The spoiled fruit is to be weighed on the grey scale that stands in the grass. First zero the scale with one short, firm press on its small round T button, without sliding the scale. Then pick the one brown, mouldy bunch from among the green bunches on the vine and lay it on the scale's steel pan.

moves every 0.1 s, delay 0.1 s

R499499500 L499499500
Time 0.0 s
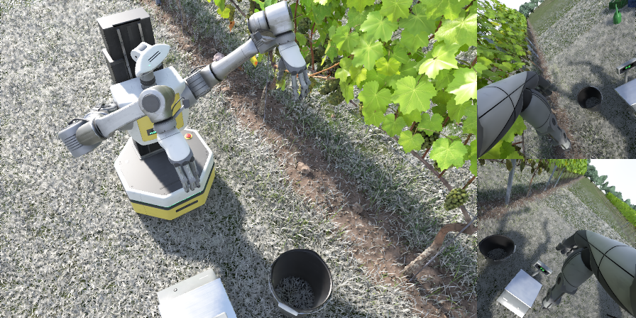C551 R467709412500600500552500415104t509490633i525612635m507613635r489613631e378706443 L549691491500600500448500585104t509510633i525388635m506387635r489387631e534697580

R499501500 L499500500
R498504501e501506499 L498504501e500505498
R498509501e501512500 L498509501e500511498
R499514500e502517500 L499514500e500516497
R499519500e501520499 L499518500e500519498
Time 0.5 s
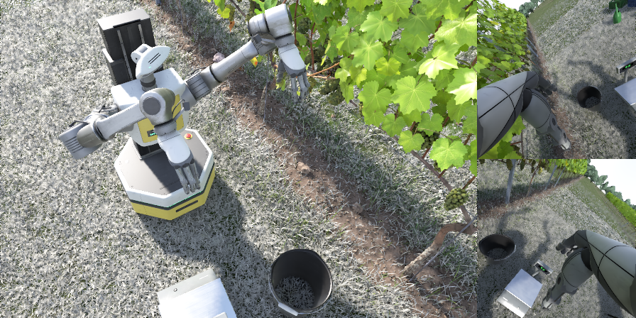C551 R467713412500600500552500415104t509490633i525612635m507613635r489613631e378710443 L549695491500600500448500585104t509510633i525388635m506387635r489387631e534702581

R499523500e500523498 L499522500e501522500
R498524501e500523498 L498523501e502523500
R499522501e500523499 L499523501e502523500
R499520500e501522499 L499520501e500521499
R499519500e501522499 L499519500e500520498
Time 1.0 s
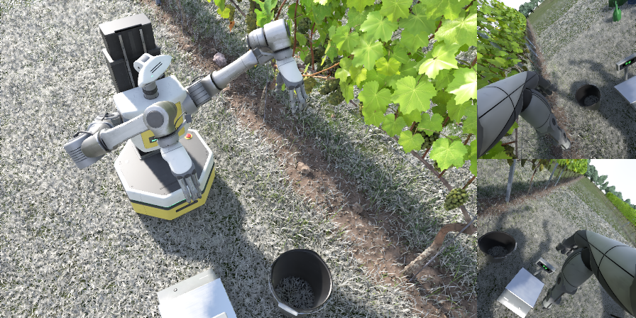C551 R467726412500600500552500415104t509490633i525612635m507613635r489613631e377722443 L549708491500600500448500585104t509510633i525388635m506387635r489387631e534713581

R498518500e501521500 L498518500e500520497
R499519501e501521500 L499519500e500520498
R499519501e501521500 L499518501e500520498
R499520500e501521499 L499519501e500520498
R498519500e501521500 L499518500e500520498
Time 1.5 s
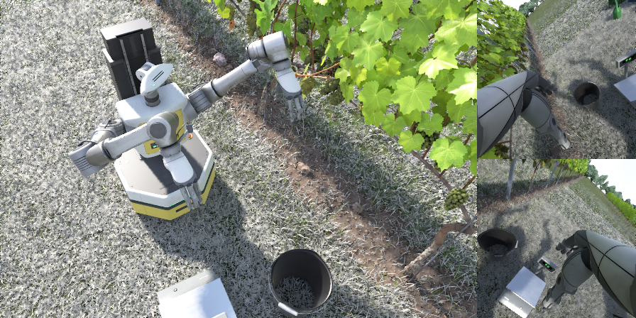C551 R467736413500600500552500415104t509490633i525612635m507613635r489613631e377730443 L549718491500600500448500585104t509510633i525388635m506387635r489387631e534722581

R499518500e502521500 L499517500e500520497
R499518501e502521500 L498518501e500520498
R499520501e501522499 L498520501e500521499
R499520500e501522499 L499520500e500521499
R499518500e502520500 L499518500e500520498
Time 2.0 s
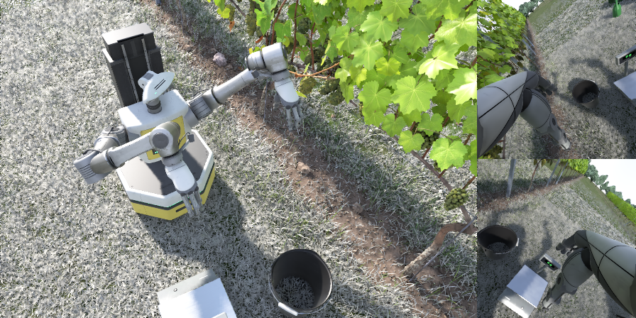C551 R467748412500600500552500415104t509490633i525612635m507613635r489613631e377744443 L549730491500600500448500585104t509510633i525388635m506387635r489387631e534735581

R499519500e501520500 L499519500e500520498
R499519501e501521500 L499518500e500520498
R499518500e501521500 L499518500e500520498
R499518500e501521500 L498518501e500520498
R499519501e501521500 L499519501e500521499
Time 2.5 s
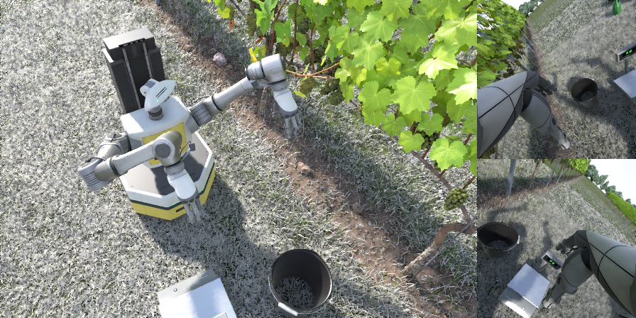C551 R467759412500600500552500415104t509490633i525612635m507613635r489613631e377755443 L549741491500600500448500585104t509510633i525388635m506387635r489387631e534746581

R499518501e502521500 L499517500e499520497
R499514500e503519502 L499513500e498518495
R499509500e503513502 L499508500e498513496
Re502506501 L499504501
L498500501
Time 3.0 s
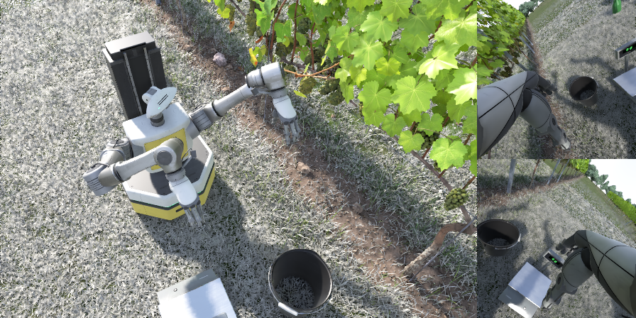C551 R467765412500600500552500415104t509490633i525612635m507613635r489613631e378762444 L549747491500600500448500585104t509510633i525388635m506387635r489387631e534754580

hold
hold
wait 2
Rt501508502i500506498m500502500
Rt505535505i501516493m500511498r499506498
Rt512572497i503531482m499534490r498513496
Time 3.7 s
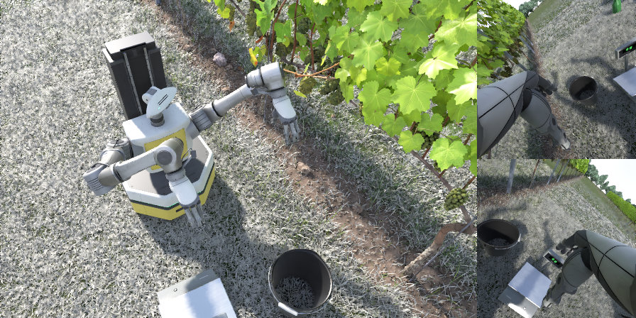C551 R467765412500600500552500415101t510500636i525618633m507616635r488614631e378762444 L549747491500600500448500585104t509510633i525388635m506387635r489387631e534754580

Rt518597474i504537472m498545480r495532484
Rt516580466i503524480m498533483r494530483
Ri501512488m499516488r495526481
Rm500509492r498508494
Rt501504496i498500500m500502498r499501499
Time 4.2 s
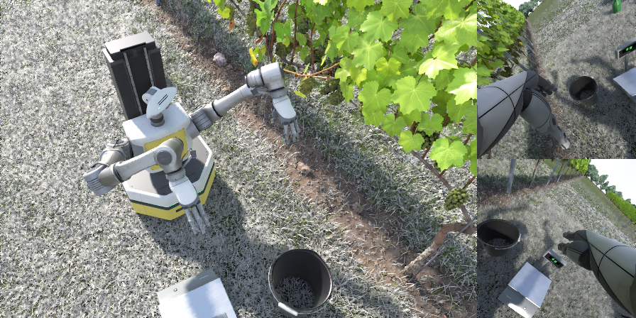C551 R467765412500600500552500415039t529601606i528650610m505662614r482652610e378762444 L549747491500600500448500585104t509510633i525388635m506387635r489387631e534754580

Rt499493499i491471521m499472516r500479514
Rt496476496i490433529m499412516r503431516
Rt494455487i493417521m502391475r507400483
Rt494456485i498430505m503419453r507417448 L499499500
Rt497473483i501463498r505461446
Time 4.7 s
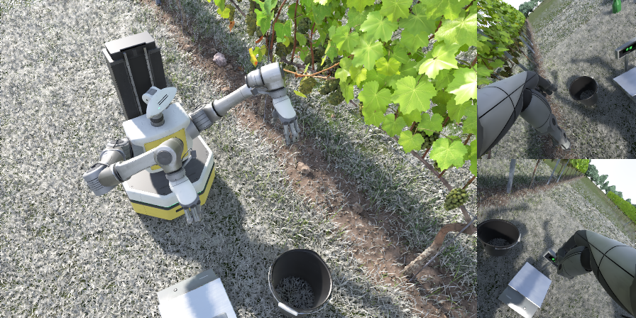C551 R467765413500600500552500415000t524561598i517572639m506552601r488550602e378762444 L549747491500600500448500585104t509510633i525388635m506387635r489387631e534754580

Rt499489490i501485497
Rt500496495m500498493r500500492
R498501500t500497497i500496499m500500494 L499500501t500499500i500501500m500501500r500501500
R492517500498499499500i500497499 L497502511500500495500t501496501i500504501m500505500r500505500
R485538500495498498500m500500498r500500499 L494505524500500490500t501493501i500507501m500508500r500508500
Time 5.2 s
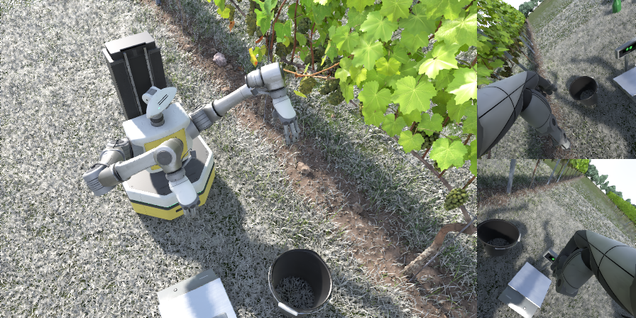C551 R466766413500600500552500415000t523548588i518553635m507547581r489543572e378762443 L549748492501600500448500585104t509509633i525389635m506388635r489387631e534754580

R481549499494497497500 L492506531501501488500t502490500i500510500m500510500r500510500
R481551499494497497500 L493506533501501488500t502489500i500511500m500511500r500510500
R481551499494497498500e463528486 L493506533501501488500t500492501i500503500m500502500r500505500
R481551499494497498500e464527489 L494505533502501488500t500501500i500499500m500501500r500501500
R481551499494497498500e466528491 L494503534502501487500t500499500i500501500m500502500r500502500
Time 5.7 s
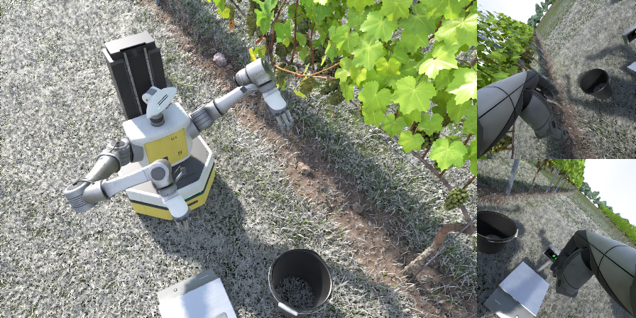C551 R457793412505599487556487418000t523548587i518552635m507547580r489543571e358776434 L547751509524597500450512586080t511496634i525400636m506400635r489400631e537760596

R481551499494497498500 L494501534502501487500t500486500i500508501m500506500
R481551499494497498500 L494501534502501488500t502465496i499519500m500511499
R481551498494497498500 L494500533502502488500t500503499i500499499m500501500
R481551499494497498500 L495499534502502488500t499510499i500498499m500500501r500503500
R481551499494497498500 L495497535502501488500t497520500i501490499m500495500r499500500
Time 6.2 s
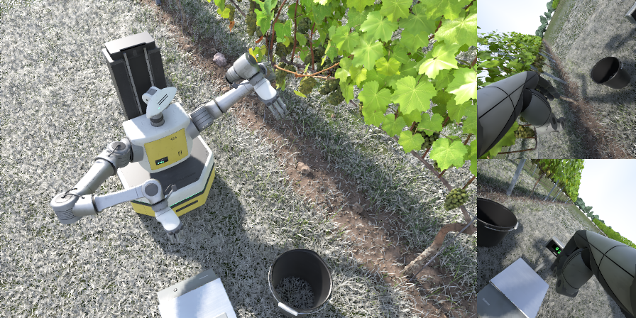C551 R447821410509596475560474424000t523548587i518552635m507547580r489543571e340792430 L545752527547588502457521588058t513482634i524409636m506406635r489402631e538767610

R481551499494497498500e473531501 L495496535503501488500t499508500r500499500
R481551498494497498500e474530503 L495495534503502488500m500498500
R482551499494497497500e474533504 L496494535502502488500
R482552499494497497500e477534506 L496493535502502488500
R481551498493497498500 L496491535502502488500
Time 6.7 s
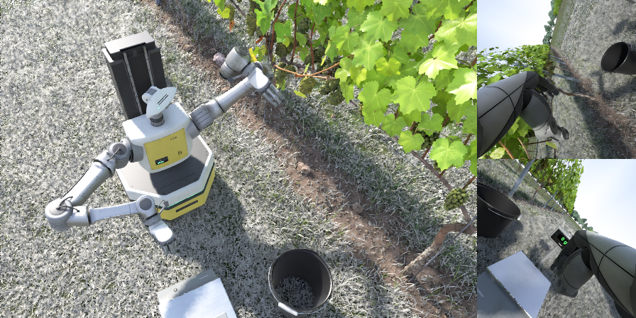C551 R436852409516592463563462432000t523548587i518552635m507547580r489543571e323813432 L544749548568573502467528590077t511496634i525402635m506402636r489402631e537777624

R481551498493497498500 L496490535502502488500
R483552499493497498500 L496489535502502488500
R485552498494497497500 L496489535502502488500
R489551498496497498500e489531509 L496489535502502488500
R492548498497498499500 L496488534502502488500
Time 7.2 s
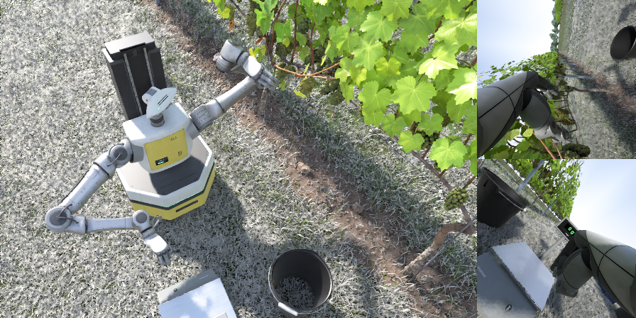C551 R428880408522586455565453441000t523548587i518552635m507547580r489543571e314833438 L543742567583555500478532592077t511496634i525402635m506402636r489402631e535786633

R495546498 L496487534501503488500
R498547498 L496486534501503488500
R500545497e505528504 L497485534500503488500e494514513
R500545497e507526504 L497484533500503488500e493514514
R500545498e507528506 L496485532500502488500
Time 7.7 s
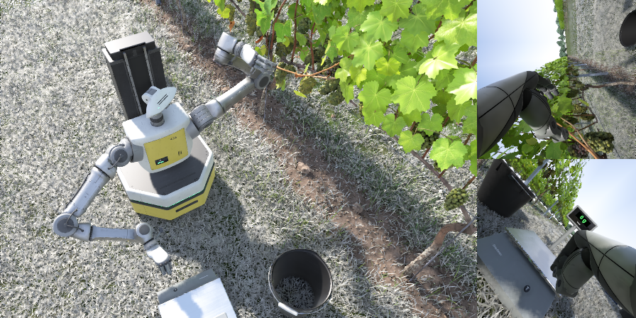C551 R427906407522586453565452442000t523548587i518552635m507547580r489543571e315849441 L542734585594535495492535593077t511496634i525402635m506402636r489401631e533794640

R500544498e507528507 L496486529500502489500
R500530498 L497491519500502493500
R500511499 L499496508
hold
hold
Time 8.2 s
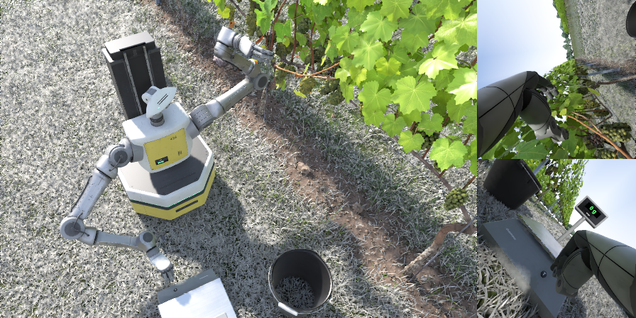C551 R427919406522586453565451442000t523548587i518552635m507547580r489543571e317857443 L541730594597525492498536593077t511496634i525402635m506402636r489401631e532797642

hold
hold
R500498500
R500497500 L498499500
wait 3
R501506496
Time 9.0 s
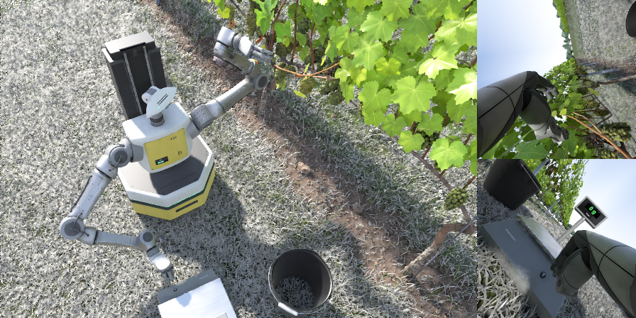C551 R427918406522586453565451442000t523548587i518552635m507547580r489543571e317857443 L541730594597525493498535593077t511496634i525402635m506402636r489401631e532797642

R503512492
R503514491500501500500
R504513492
R504514492 L499499501
R503514492
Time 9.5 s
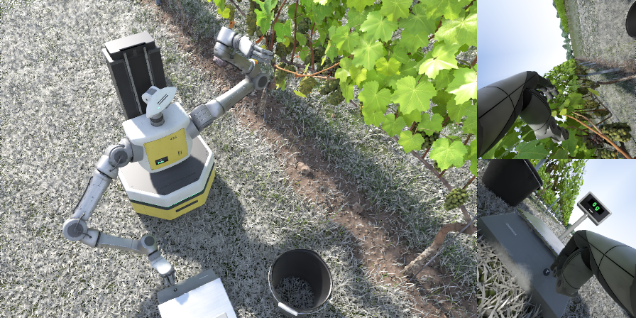C551 R428925402522586453565452441000t523548587i518552635m507547580r489543571e320862443 L541730594597525493498535593077t511496634i525402635m506402636r489401631e532797642

R502511493e506505499
R502508495
R502506497
R502506497i500498499
Ri500498500
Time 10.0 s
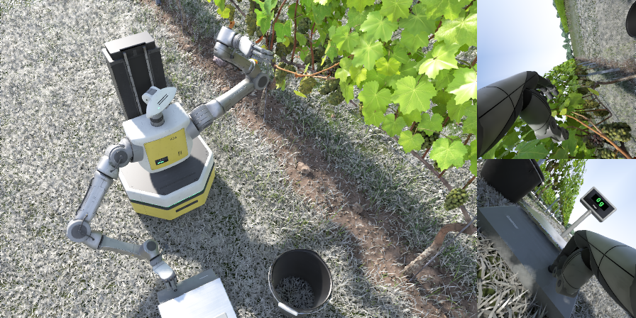C551 R430930399522585453565451441000t523548587i519550634m507547580r489543571e322864443 L541730594597525492498536593077t511496634i525402635m506402636r489401631e532797642

hold
hold
Ri499503501
R499504501 L501500500
R497493507 L509506503502498499500
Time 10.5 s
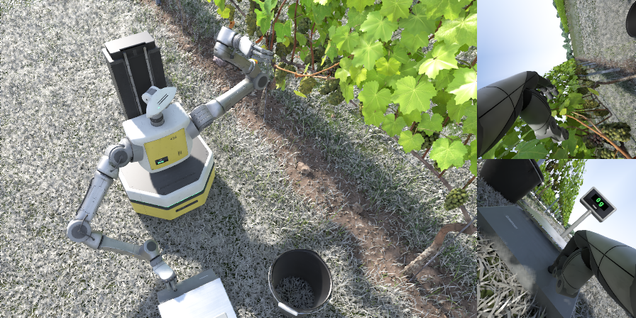C551 R430930399522585453564451441000t522547587i519549633m507547580r489543571e322864443 L541730594597525493498536593077t511496634i525402635m506402636r489401631e532797642

R493479513i499504501 L517512507504496498500
R489467514e484477497 L520515510504496497500
R485462512i500501500e481471497 L521516509504496497500
R479459507i500502501e477467500 L522517509505495498500
R474457503i500502501e473462503 L521516509505495498500
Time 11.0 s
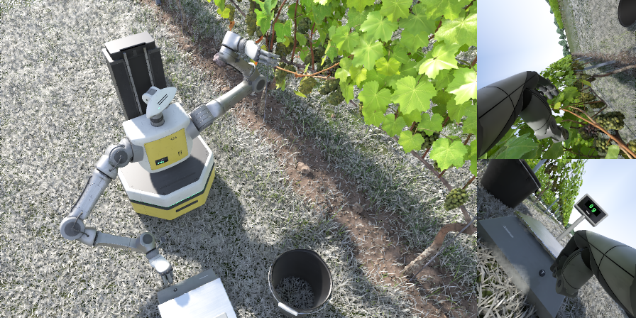C551 R424916405522586453565451441000t522547587i519550634m507547580r489543571e313852443 L551737598598521501493529595077t511496634i525402635m506402636r489401631e528809649

R473456502i500502501e472460506 L521516509504496498500
R472457502e472459509 L521517508504496498500
R472457502e472457512 L521516508505496498500
R474460501e477459513 L519515508505496498500
R484475501 L512509506
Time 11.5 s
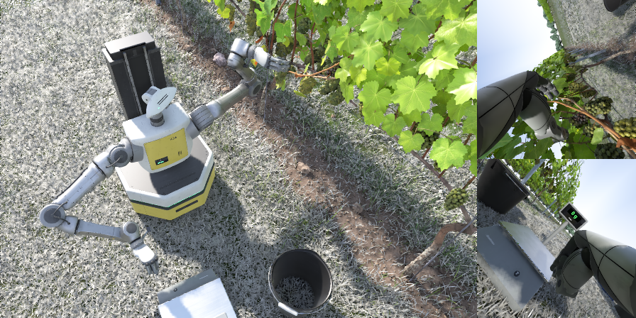C551 R410894406522586453565451441000t522548587i519551634m507547580r489543571e300833447 L562745602598517510486522597077t511496634i525402635m506402636r489401631e524817653

hold
L499499500500500499500
hold
hold
R500499500
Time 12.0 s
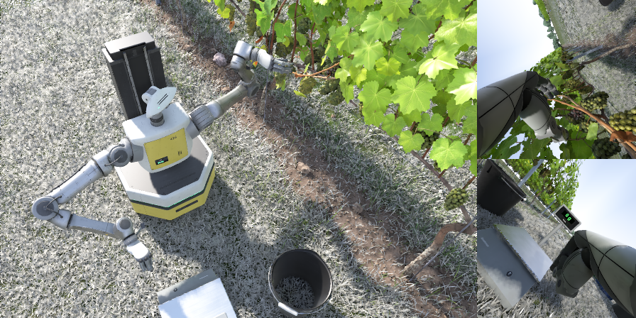C551 R406888406522586453565452441000t522548587i519551634m507547580r489543571e297827449 L565748603598515512485520597077t511496634i525402635m506402636r489401631e522821654

hold
L504500502499502497500
L513501505497505491500
L524502509496509489500
L533500512498513491500
L539499511500515494500e502515495
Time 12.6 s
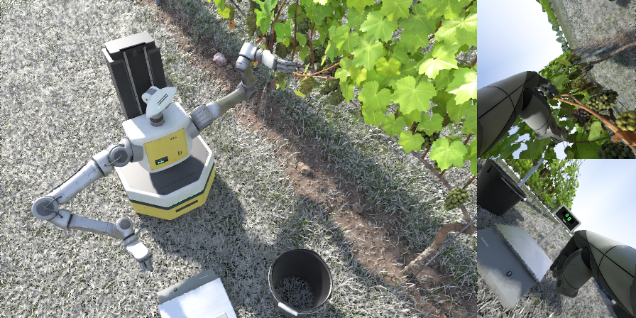C551 R407888406522586453565452441000t522548587i519551634m507547580r489543571e297827449 L575747606600503499500524597077t511496634i525402635m506402636r489401631e519831655

L541498510501516497500e508506492
L540497507502514499500e511493492
L538495503504509503500e513480493
L537494499505505505500
L535494497504502504500
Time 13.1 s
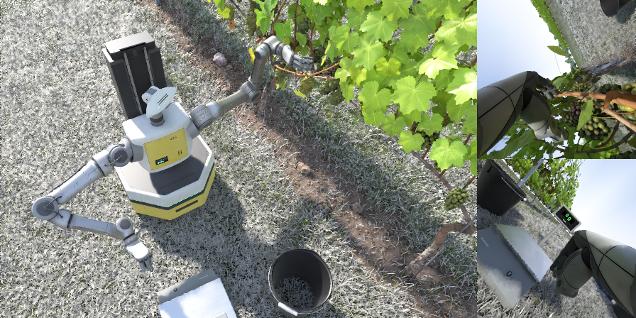C551 R407888406522586453565452441000t522548587i519551634m507547580r489543571e297827449 L597746607597506478521520596077t511496634i525402635m506402636r489401631e525825651

L531496495503499503500
L527496493
L524496492
L521498492
L517498492
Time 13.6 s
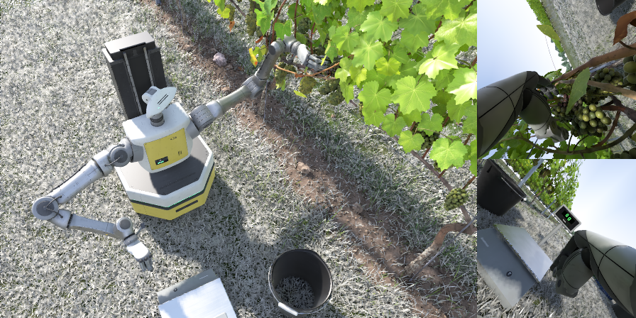C551 R407888406522586453565452441000t522548587i519551634m507547580r489543571e297827449 L611745603597509478520518596077t511496634i525402635m506402636r489401631e528818649

L514498493500500500500
L512498493
L511499492e505496495
L509499493
L509499493
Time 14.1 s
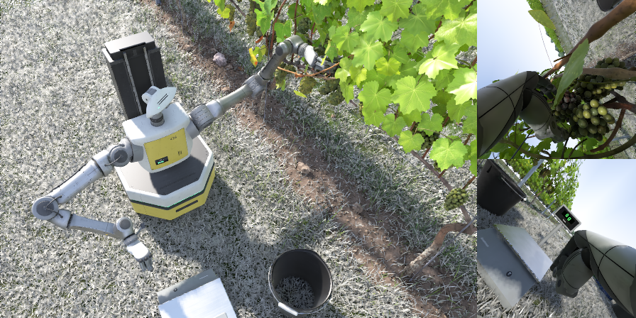C551 R407888406522586453565452441000t522548587i519551634m507547580r489543571e297827449 L619745599597509478520518596078t511497634i525403635m506402636r489401631e530814647

L507499495
Lt501496500i500502500m500502499r500502500
Lt501493500i500505500m500505499r500505500
R500500500 Li500505500m500505500r500505500
Lt501493500i500505500m500505500r500505500
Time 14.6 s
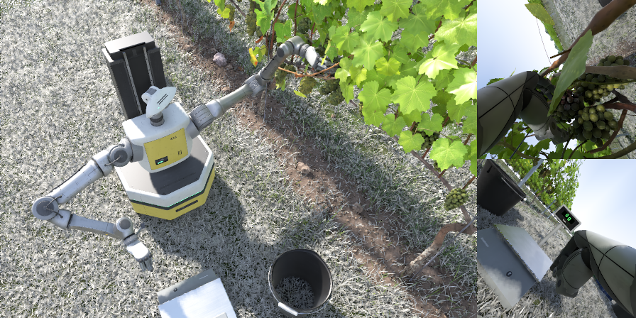C551 R407888406522586453565452441000t522548587i519551634m507547580r489543571e297827449 L621745598597510479519518597071t511494633i525407635m506406635r489405631e531812646

L499499500t501494500i500505500m500505500r500505500
Lt501494500i500505500m500505500r500505500
R499499500 L498499501t501494500i500505500m500505500r500505500
Lt501495500i500505500m500505500r500505500
Lt501495500i500505500m500505500r500505500
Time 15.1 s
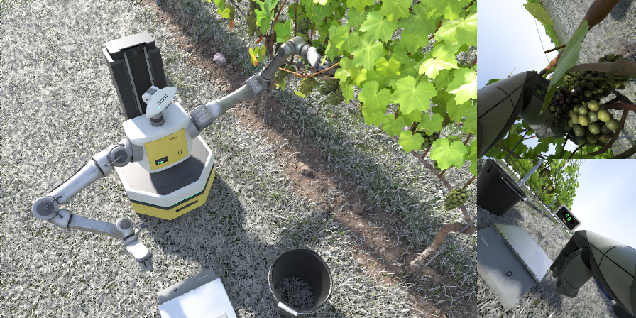C551 R406888406522586453565452441000t522548587i519551634m507547580r489543571e297827449 L621745598597509478520518596056t513486633i525415635m506414635r489413631e531812646

Lt501496501i500505500m500505500r500505500
Lt501496501i500505500m500505500r500505500
Lt501496500i500505500m500504500r500505500
Lt501496500i500505500m500504500r500505500
Lt501496500i500499500m500504500r500505500
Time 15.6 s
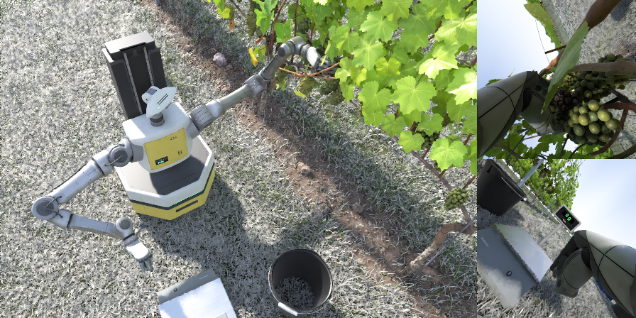C551 R406888406522586453565452441000t522548587i519551634m507547580r489543571e297827449 L621745598597509478520518596043t513481634i525421636m506421635r489421631e531812646

Lt500501500m500504500r500505500
Lm500504500r500505500
Lt500498500i500502500m500499500
Lt501491499i500505499m500501499
Lt501484498i499508499m500503499
Lt501481496i499510498m500505499
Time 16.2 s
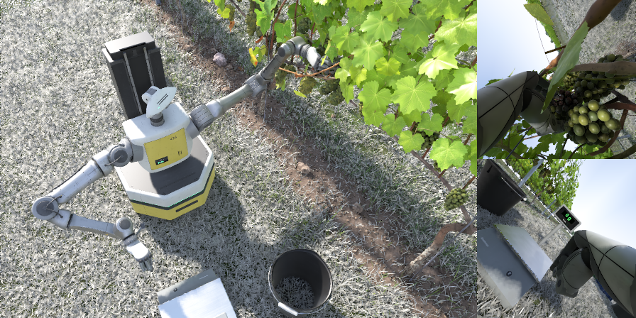C551 R406888406522586453565452441000t522548587i519551634m507547580r489543571e297827449 L621745598597509478520518596041t514479634i525421635m506423635r489427631e531812646

Lt501483497
Lt501483496i499511498m500506498r500501500
R500500500 Lt501483496m500507498
Lt501483496
Lt501483497
L499498501t501483497
L496497504t501483497m500505499
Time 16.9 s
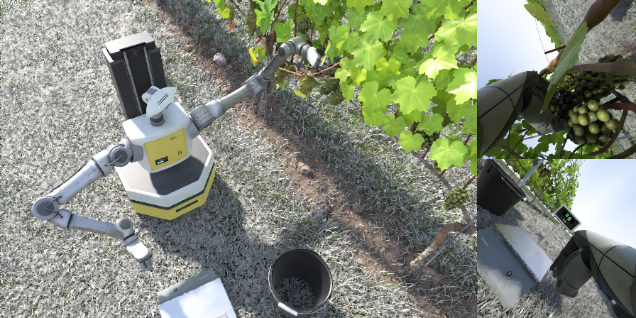C551 R407888406522586453565452441000t522548587i519551634m507547580r489543571e297827449 L621745598597509478520518596037t514477634i524423635m507425635r489428631e531812646

L493497507t500483496
L491497509t500484497m500507498
L490497511t500485497i500511498m499512496r500502500
L488497513t499487497m499515495r500503499
R500498501 L484497517t499490497r500505498
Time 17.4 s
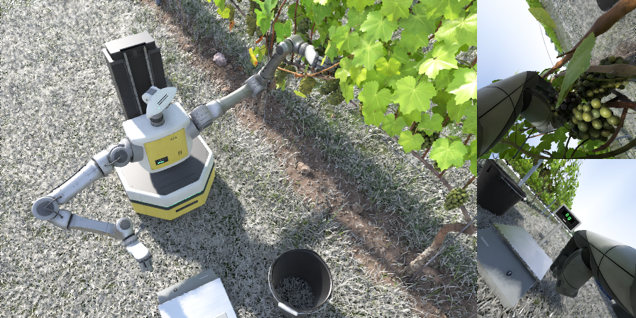C551 R406889406522586453565452441000t522548587i519551634m507547580r489543571e297827449 L618743600597509478520517596030t515469633i524425635m507420637r489426632e531813646

L481497518499500499500t498492498i500510498m500513496r500503499e498509502
R499499500 L480497516t499496499i500504499m500504499
L476497514498500498500t499496500i500503500m500500502
L472497513498500497500t499495499i500503500m500500501
R500499500 L481498509t499494499i500504500m500502501
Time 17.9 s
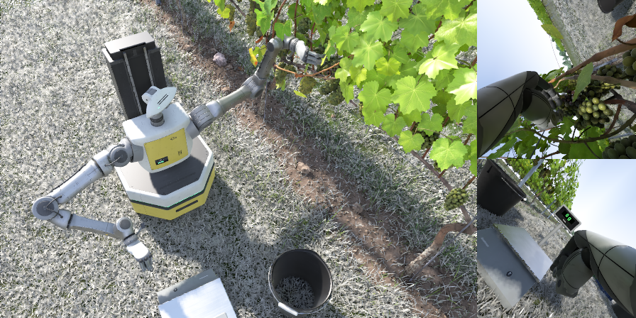C551 R407888406522586453565452441000t522548587i519551634m507547580r489543571e297827449 L607742609598506479520519596008t517459631i524435633m506434634r489431631e528818649

Lt499494498i500504499m500504499
Lt498509504i501495502m500499502r500501501
Lt498508504i501498502m500502501r500503501
Lt499506503m500502501r500504501
Lt500498501i500503501m500505500r500505500
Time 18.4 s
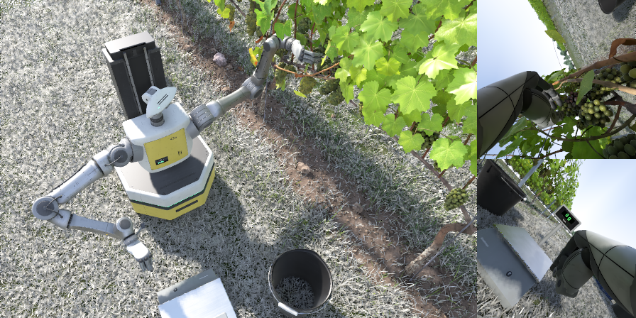C551 R407888406522586453565452441000t522548587i519551634m507547580r489543571e297827449 L604742610598505478520519596010t516462634i525435635m506437635r489433632e527820650

Li500504500m500504500r500506500
Lt500497500i500505500m500504500r500506500
Lt501496500i500506500m500505500r500506500
Lt500503500i500498500m500496500r500498500
Lt499507500i500493500m500491500r500492500
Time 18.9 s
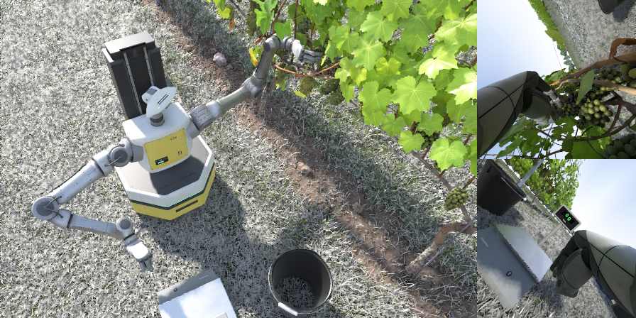C551 R407888406522586453565452441000t522548587i519551634m507547580r489543571e297827449 L604742610597505478520519596000t517458634i525441636m506442635r489441632e527820650

Lt498511500i500488500m500487500r500490499
Lt498512500i500488500m500488500r500489500
Lt498512500i500488500m500489500r500488500
Lt498511500i500489500m500489500r500488500
L499499501t498511500i500489500m500489500r500488500
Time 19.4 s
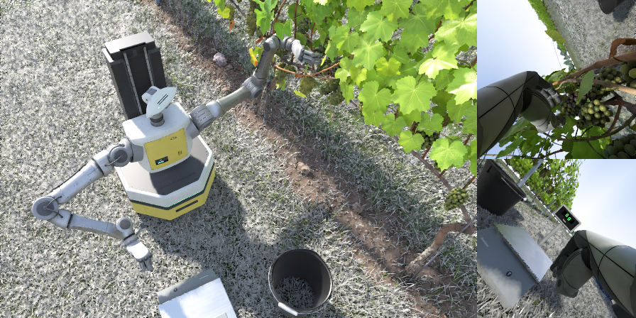C551 R407888406522586453565452441000t522548587i519551634m507547580r489543571e297827449 L604742610597505478520519596032t515474634i525425635m506425635r489425631e527820650

Lt498511500i500489500m500488500r500489500
Lt498511500i500489500m500489500r500489500
L499499500t498511500i500489500m500489500r500489500
Lt498511500i500489500m500489500r500489500
Li500492500r500492500
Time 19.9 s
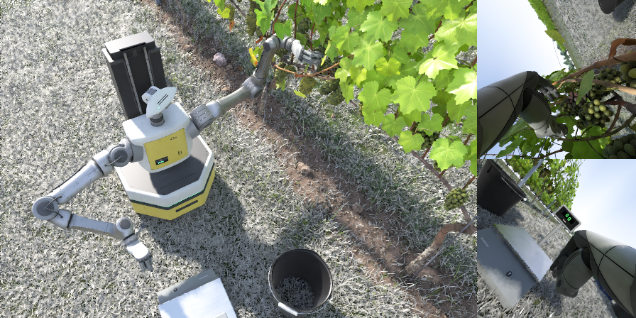C551 R407888406522586453565452441000t522548587i519551634m507547580r489543571e297827449 L604742610598505479520519596069t512492634i525406636m506406635r489405631e527820650

hold
hold
L500499499501500499500
L506502493504500497500
L512505487506499496500
L515505485507499495500
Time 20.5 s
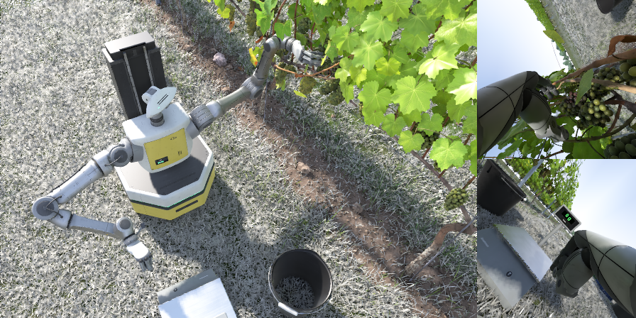C551 R407888406522586453565452441000t522548587i519551634m507547580r489543571e297827449 L605742609598504479520516597078t511496634i525402636m506402635r489401631e527820650

L516503485507500495500
L517501486504500497500
L517501488
L516501488e507495493
L517503488i502496499e505495495
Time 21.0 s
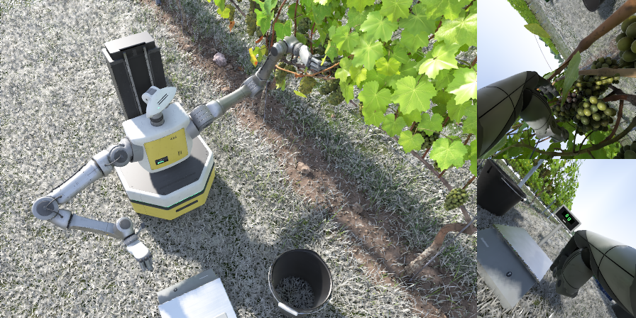C551 R407888406522586453565451441000t522548587i519551634m507547580r489543571e297827449 L615744602598500479521507598076t511496634i523405636m506402635r489401631e529816648

L514501489i502495499e503494497
L513502488502498499500i501495499m502496500e502493498
L512503488e503497497
L507500491i500501500m502502500r500502500e502496498
Lt500497500i500505500m501505500r500505500
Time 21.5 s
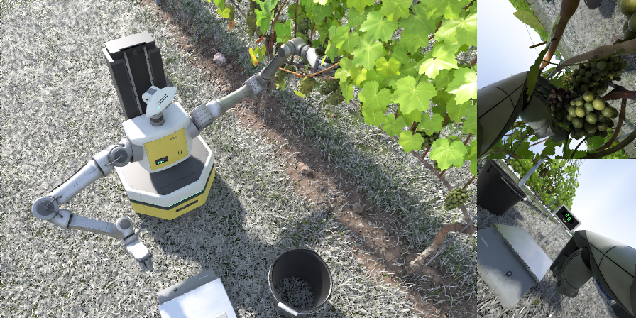C551 R407888406522586453565452441000t522548587i519551634m507547580r489543571e297827449 L623745598597501477522507597078t511496634i525401635m506402636r489401631e531813646

L499499497m500505500
Li500505500m500505500r500505500
Lt500498500i500505500m500505500r500505500
Lt500497500i500505500m500505500r500505500
Li500505500m500505500r500505500
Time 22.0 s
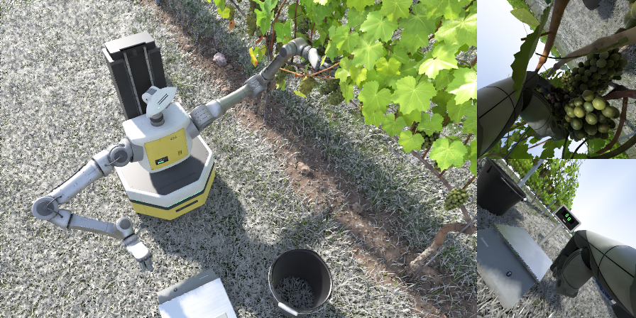C551 R407888406522586453565452441000t522548587i519551634m507547580r489543571e297827449 L623745597597500477523506597068t511494634i525409635m507410636r489408631e531812646

Lt500497500i500505500m500505500r500505500
Lt501497500i500505500m500505500r500505500
Li500505500m500506500r500505500
Lt501497500i501505500m500506500r500505500
Lt501496500i501505500m500506500r500505500
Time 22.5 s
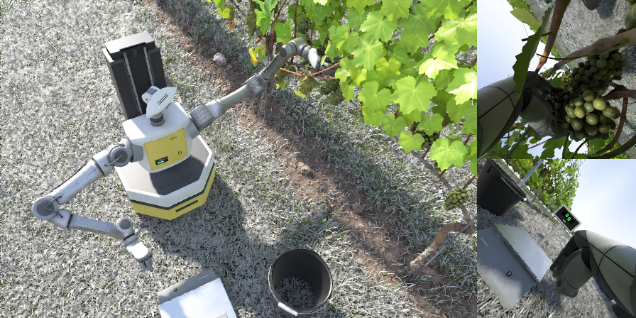C551 R407888406522586453565452441000t522548587i519551634m507547580r489543571e297827449 L623745597597500477523506597054t512489634i524418635m506419636r489416631e531812646

Lt501496500i500501500m500506500r500505500
L499500498t501495500i500499500m500506500r500505500
Lt501495500m500506500r500505500
Lt501494500m500501500r500505500
Lt501494500m500500499r500505500
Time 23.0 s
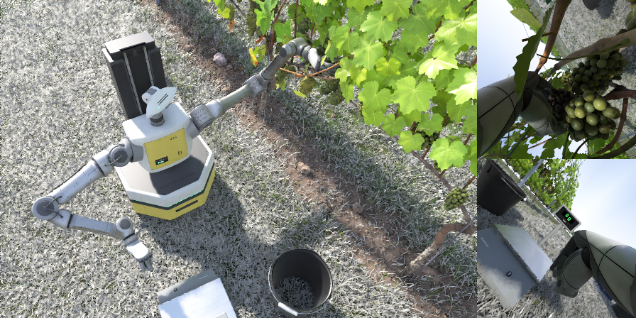C551 R407888406522586453565452441000t522548587i519551634m507547580r489543571e297827449 L623745597597501477523506597044t513483634i525419636m507426636r489424631e531812646

Lt500494499i500504499m500504498r500505500
Lt501486497i499509498m500508497
Lt502477495i499514497m500511497
Lt502476495r500504499
Lt501476495i499514497m499511497r500505499
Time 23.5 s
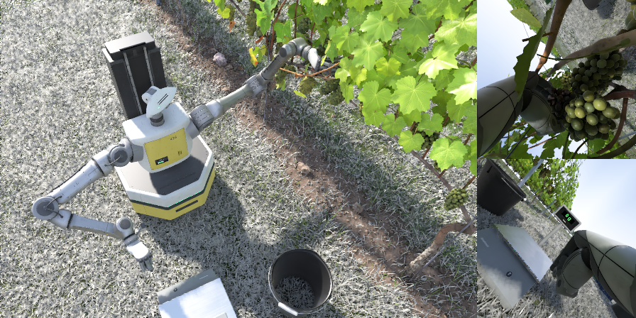C551 R407888406522586453565452441000t522548587i519551634m507547580r489543571e297827449 L623745597597501477523506597037t514479634i525423635m506427636r489430631e531812646

Lt501477495
Lt501477495
Lt501477495r500504499
L499499499t501477495
L496498502t501477495
L492497505t501477495
R499499500 L489496508t501477495
L487495510t500478494m500511496
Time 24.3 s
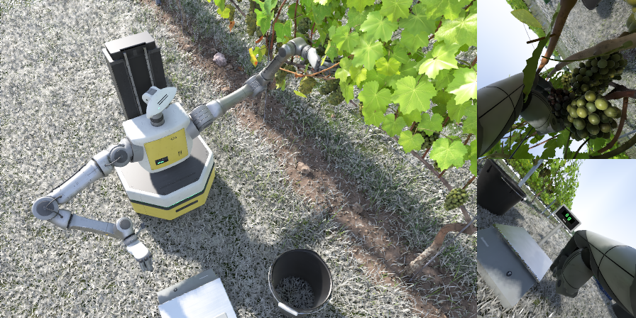C551 R406888406521586453565452441000t522548587i519551634m507547580r489543571e296827449 L622744597598500478522505597036t514477634i525422635m506426637r489430632e531813646

L484495514t500479495
L482494515t502478494m500510496r500502499
L481493514t502478494
L477491513t501478494e497508502
L470491514498500497500t501479494r500502499e498512502
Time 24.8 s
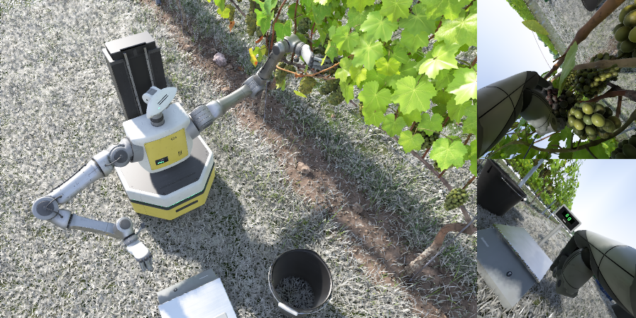C551 R407888406522586453565452441000t522548587i519551634m507547580r489543571e297827449 L614743604598500480520506598035t514476634i525422635m506426636r489431631e529815648

L463491514497500495500t501479495r500504499
L460497513497500495500t501481495i499509498
L459502509496500495500t501480495
R500500500 L458504503493496496500t501480495e487529507
L457505497491491498500t501480495e487526506
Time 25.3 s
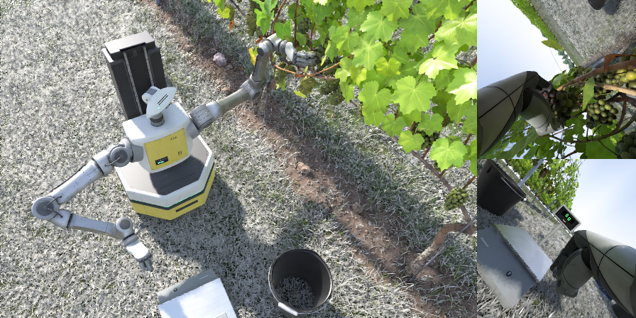C551 R406888406522586453565452441000t522548587i519551634m507547580r489543571e297827449 L592742610598490484518513598032t514475633i525425635m506427636r488431631e523829652

L456506492492489503500t501480495e486517508
L455507488494488507500t501480495e490504508
L458506486496488510500t501480495e495491507
L464505486497489512500t501480495e501481504
L472503488500491514500t501480495
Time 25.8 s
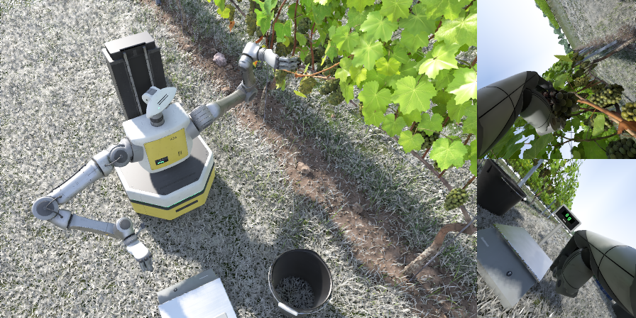C551 R407888406522586453565452441000t522548587i519551634m507547580r489543571e297827449 L572746606600500504496523597032t514475633i525425635m506427636r488431631e519831655

L480501491502493514500t501480495
L490499495501496509500t501480495
L497499499t501480495
Lt500480495
Lt500480495
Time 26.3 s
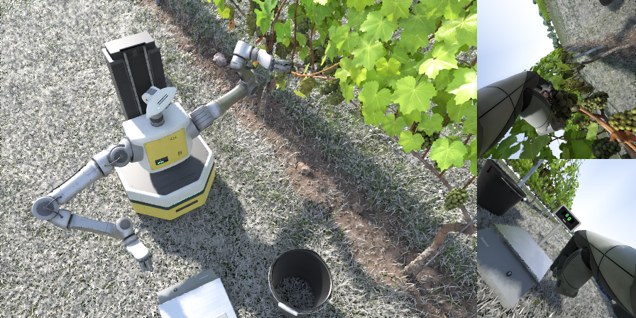C551 R407888406522586453565452441000t522548587i519551634m507547580r489543571e297827449 L565748603598516513484520597032t514475633i525425635m506427636r488431631e521820655

L498500496500500502500t500480495
L494502481501501506500t500480495
L489504464502501510500t500480495
L485507455502501513500t500480495e516467486
L484509452501502514500t500480495e518465480
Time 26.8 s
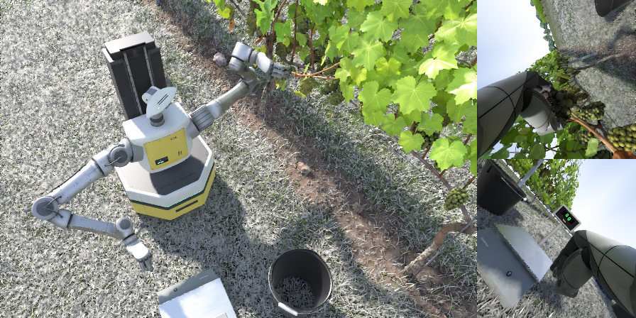C551 R407888406522586453565452441000t522548587i519551634m507547580r489543571e297827449 L562750592596526512483516597033t514475633i525425635m506427636r488431631e523814653

L483511451501502513500t500480495e517467479
L483512451501502512500t500480495e515468478
L482512452500502512500t500480495e514470477
L482513452500502511500t500480495
L482514452500503510500t500480495m500508498
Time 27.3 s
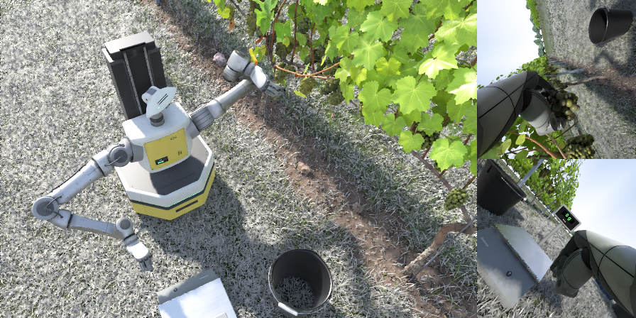C551 R407888406522586453565452441000t522548587i519551634m507547580r489543571e297827449 L551758563586549510483510598033t514475633i525425635m506427636r488431631e533792639

L482515453499503510500t500480495
L482516453499502510500t500480495
L482517453499502509500t500480495
L482517454498503509500t500480495
L482518454498503509500t500480495
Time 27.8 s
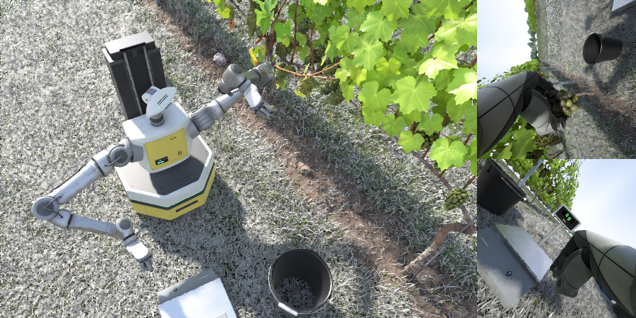C551 R407888406522586453565452441000t522548587i519551634m507547580r489543571e297827449 L541768537577564506485508599033t514475633i525425635m506427636r488431631e539779623

L481518454498503508500t500480495
L481519455498503507500t500480495e505483469
L482519455498503507500t500480495
L481519455497503507500t500480495
L481521455497503507500t499480495
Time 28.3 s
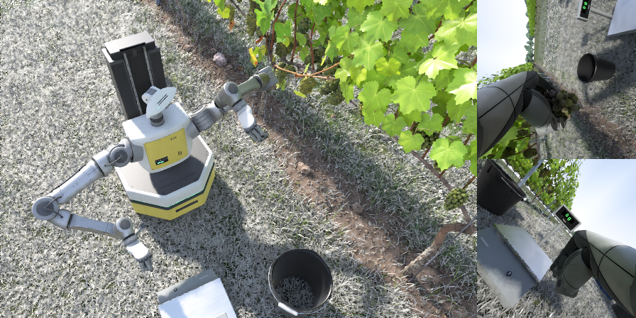C551 R406888406522586453565452441000t522548587i519551634m507547580r489543571e297827449 L530780511567574501488509599033t514475633i525425635m506427636r488431631e542770604

L482521456497503507500t499480495
L482521456497503506500t499480495
L481522456497502506500t499480495e502494461
L481522457497502506500t499480495
L482522457496503506500t499480495
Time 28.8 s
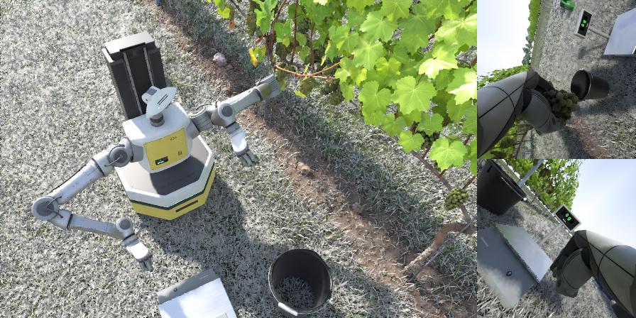C551 R406888406522586453565452441000t522548587i519551634m507547580r489543571e297827449 L520792489558581497490511599033t514475633i525425635m506427636r488431631e543767587

L482524457496503505500t499480495
L482524458496503505500t499480495
L481524458496503505500t499480495
L482525457496502505500t499480495e497510459
L482525458496502504500t499480495e496511460
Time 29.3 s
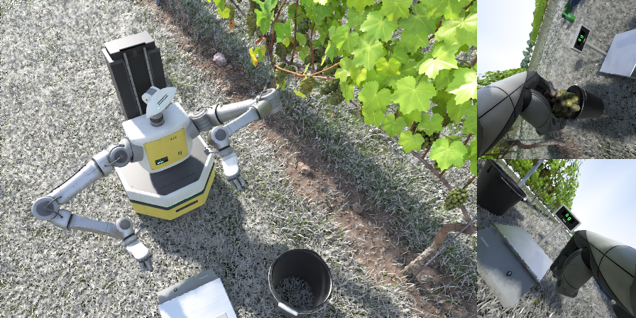C551 R406888406522586453565452441000t522548587i519551634m507547580r489543571e297827449 L508807463548587490493515599033t514475633i525425635m506427636r488431631e542771559

L482525459496503504500t499480495e495515460
L482527459496503504500t499480495e495519461
L483527459495502504500t499480495e494521462
L483527459495502504500t499480495
L483528460495502504500t499480495
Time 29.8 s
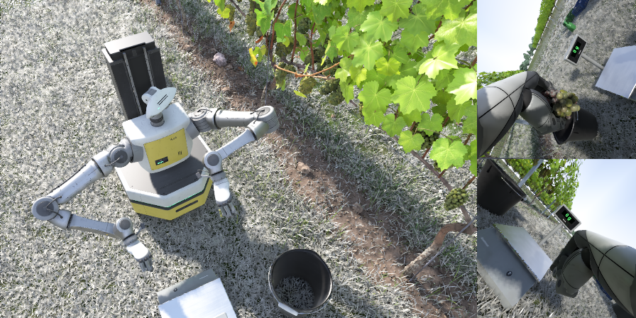C551 R406888406522586453565452441000t522548587i519551634m507547580r489543571e297827449 L497823440541590483495521598033t514475633i525425635m506427636r488431631e538780537

L483530460495502504500t499480495
L483530461495503503500t499480495r501504498
L483530461495503503500t499480495e487526469
L484530462495502503500t499480495
L484532463495502503500t499480495
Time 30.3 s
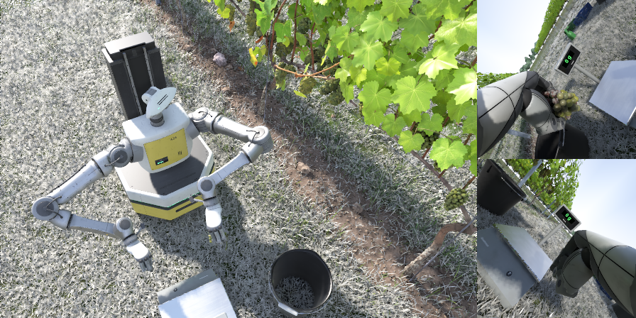C551 R406888406522586453565452441000t522548587i519551634m507547580r489543571e297827449 L486841418534591476496527596033t514475633i525425635m506427636r489431631e531794519

L484533463495502502500t499480495
L484534464494502502500t499480495r500503499
L485535465494502502500t499480495e482537477
L486536466494501502500t499480495e480535479
L486537466494501502500t499480495e478536479
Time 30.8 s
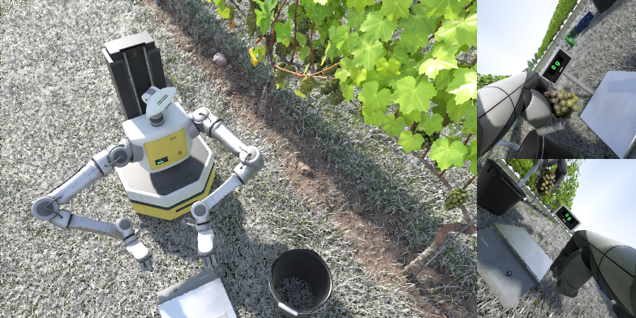C551 R406888406522586453565452441000t522548587i519551634m507547580r489543571e297827449 L477861398529590468497534594033t514475633i525425635m506427636r489431631e520813505

L487539468494502501500t499480495e477539483
L487539470494502501500t499480495e475540484
L488541472494501501500t499480495e474542488
L491537477495501500500t499480495e475538490
L496521487t499480495e484522494
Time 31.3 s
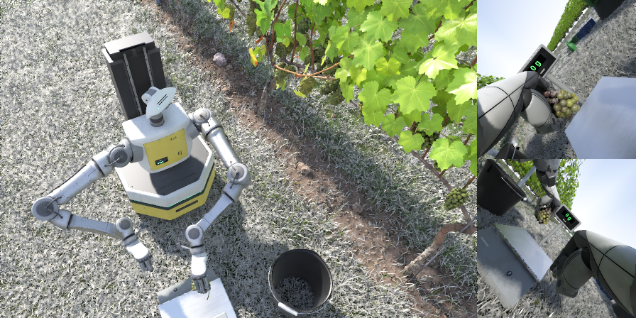C551 R406888406522586453565452441000t522548587i519551634m507547580r489543571e297827449 L469882383526589461498540591033t514475633i525425635m506427636r489431631e509829498

Lt499480495
L503497500498500500500t498480495
L502497500t498480495
Lt498480495
L500501498t498480495
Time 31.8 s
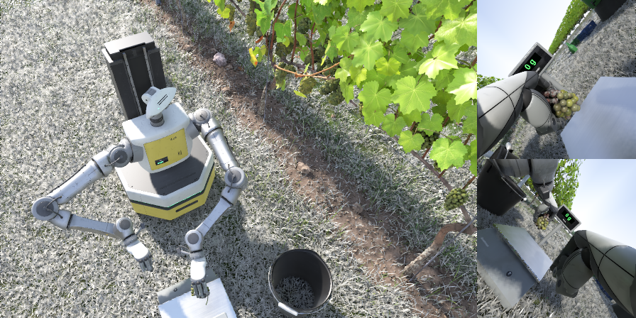C551 R406888406522586453565452441000t522548587i519551634m507547580r489543571e297827449 L469885381526588459498543590033t514475633i525425635m506427636r489431631e505835497

L497517492498500500500t498480495
L494533487497501500500t498480495
L493539487496501500500t498480495e475533498
L494535490496500500500t498480495e474530497
L496530493497500500500t498480495e477527499
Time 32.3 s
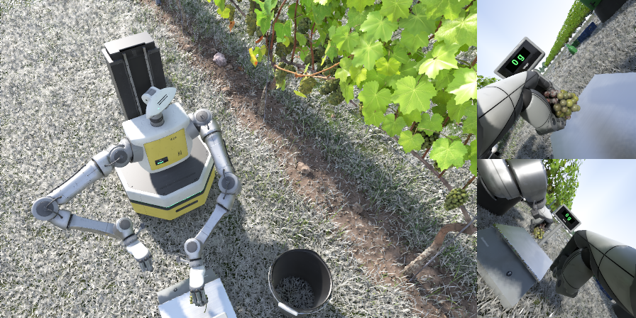C551 R406888406522586453565452441000t522548587i519551634m507547580r489543571e297827449 L466901375525586455498547588033t514475633i525425635m506427636r489431631e495848496

L497526496497500499500t498480495e481523501
L499521498t498480495
L499516499498500500500t498480495i499508499
L500513499t498480495
L499510500499500500500t498480494i499508498
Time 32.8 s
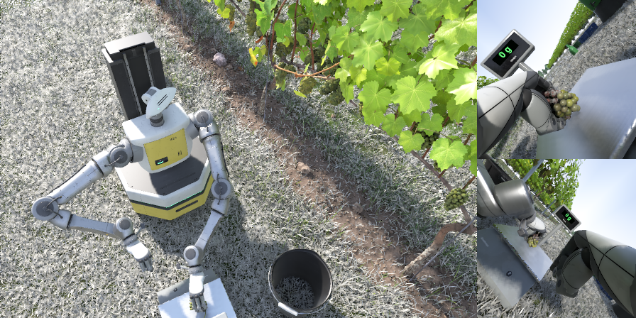C551 R406888406522586453565452441000t522548587i519551634m507547580r489543571e297827449 L465912373526584452499550587033t514475633i525425635m506427636r489431631e487857496

L500505501t498480495
Lt498480495
Lt498480495i499509498
Lt498480495
Lt498486497i500506499m500506499r500502499
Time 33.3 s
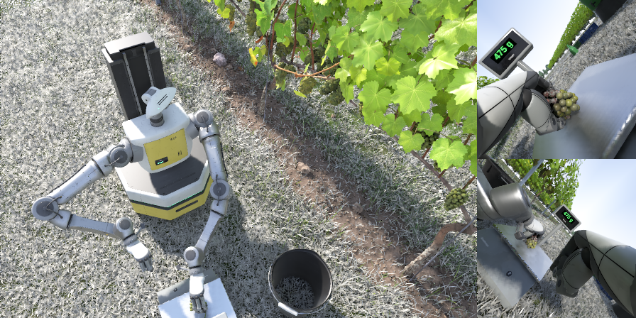C551 R406888406522586453565452441000t522548587i519551634m507547580r489543571e297827449 L465913373526584452499550586033t514475633i525425635m506427636r489431631e486858497

Lt499496500i500502500m500502500r500501500
Lt500501500i500499500m500499500r500499500
hold
Li500499500r500499500
Lt500500499i500499500m500499500r500499500
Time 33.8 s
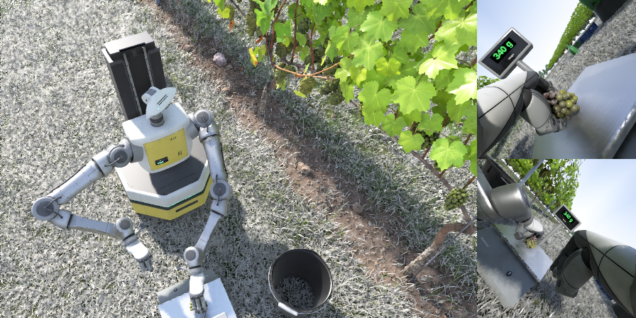C551 R406888406522586453565452441000t522548587i519551634m507547580r489543571e297827449 L465914373526584452499550587037t514477634i525423635m507425636r488429631e486858497

L500499500t500502500i500497500m500497500r500496500
Lt499506500i500493500m500490499r500491500
Lt498511500i500489500m500487499r500485500
Lt498515500i500488500m500487499r500485500
Lt498513500i500492500r500488500
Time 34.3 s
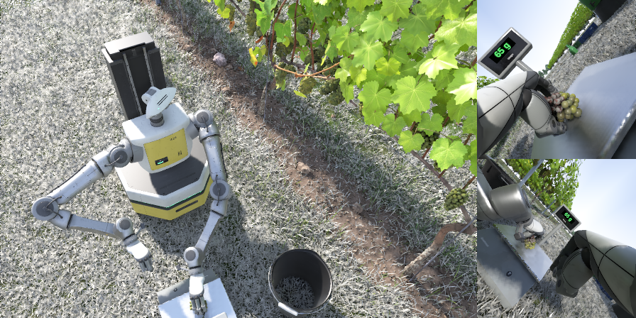C551 R406888406522586453565452441000t522548587i519551634m507547580r489543571e297827449 L465914373526584452499550587058t513487633i525412635m507412635r488415631e486858497

Lt499508500i500497500
hold
L500500501t499505500
L500499502t499507500i500498500m500498500r500498500
L499496504t498510500i500496500m500496500r500496500
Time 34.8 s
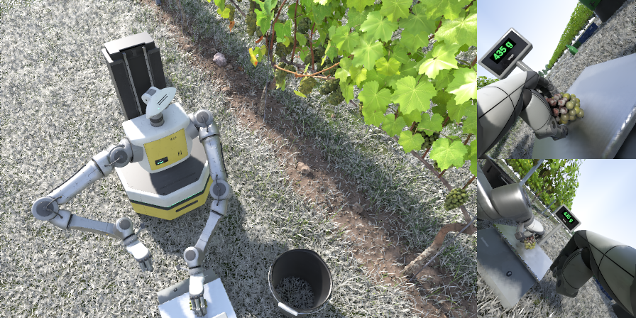C551 R406888406522586453565452441000t522548587i519551634m507547580r489543571e297827449 L465913373526584452499550587066t512491634i525409635m507409635r488408631e487858497

L497493507t498510500
L497491508
L497489509t500499500
L495484514t501495500
L494479519t500492501i499504501m500502500e521487503
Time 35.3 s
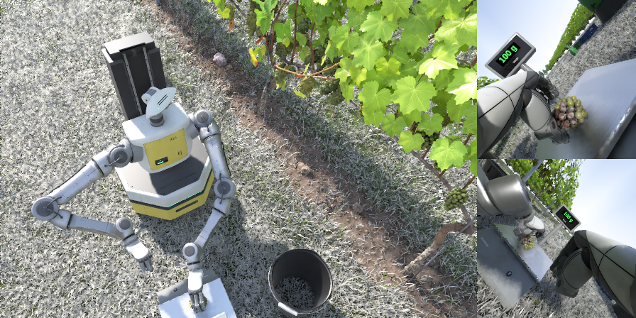C551 R406888406522586453565452441000t522548587i519551634m507547580r489543571e297827449 L463910377526584452499550586078t510500634i525405635m507405635r488405631e492856498

L494477520t501483501i499509501m500505500e521485503
L495475521t501476499i499516499m500509499r500504500e521485504
L497469523t500501499i500496499m500498500r500499500e523483505
L501463524e525478506
L504460525e526477508
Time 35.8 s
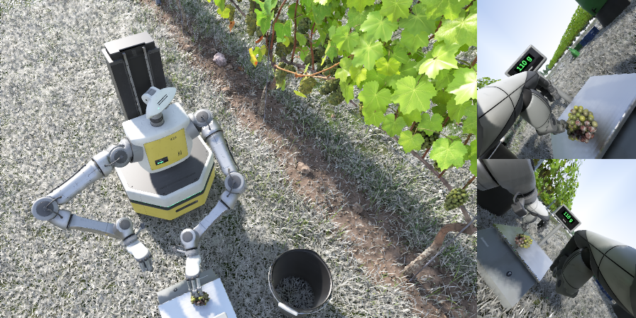C551 R406888406522586453565452441000t522548587i519551634m507547580r489543571e297827449 L461893390526583452499551586064t512488634i524409635m507407635r488405631e507846501

L505458525t499505500i500496500e525476509
L506457525e524475510
L506460523e520474508
L504477514
L501492504
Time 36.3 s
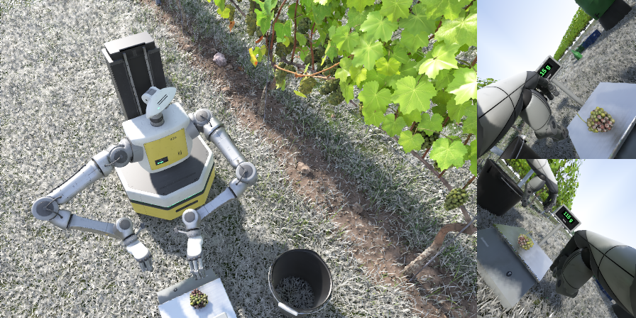C551 R406888406522586453565451441000t522548587i519551634m507547580r489543571e297827449 L464874402526584452499550586072t511493634i525405635m507405635r488404631e519834505

hold
hold
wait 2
L501499501
hold
hold
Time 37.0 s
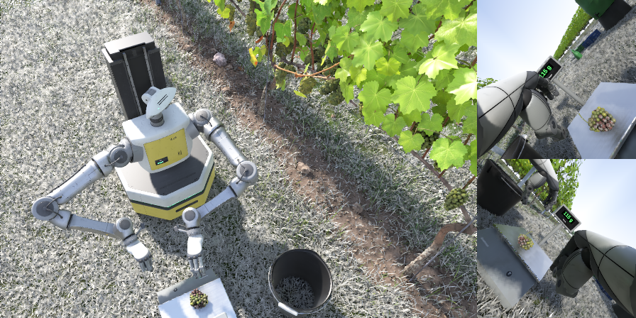C551 R406888406522586453565452441000t522548587i519551634m507547580r489543571e297827449 L464874402526584452499550587072t511493634i525405635m507405635r488404631e519834505

hold
hold
hold
hold
hold
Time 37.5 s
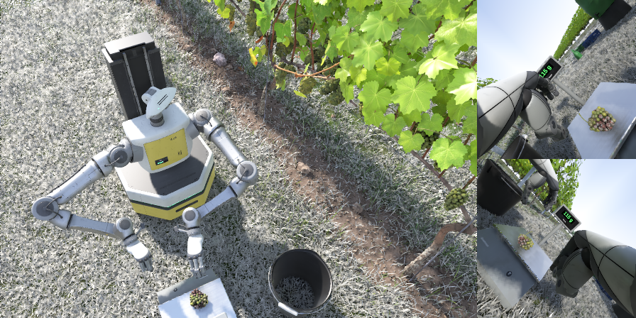C551 R406888406522586453565452441000t522548587i519551634m507547580r489543571e297827449 L464874402526584452499550587072t511493634i525405635m507405635r488404631e519834505

hold
hold
hold
hold
hold
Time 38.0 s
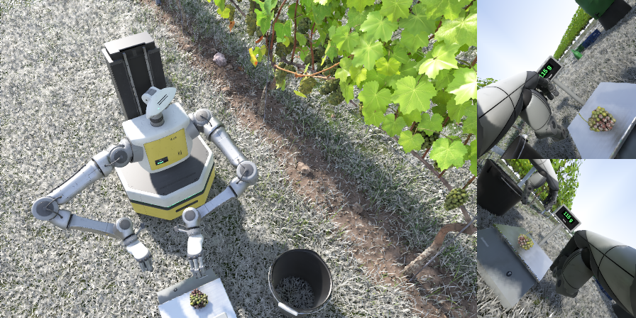C551 R406888406522586453565452441000t522548587i519551634m507547580r489543571e297827449 L464874402526584452499550587072t511493634i525405635m507405635r488404631e519834505

done
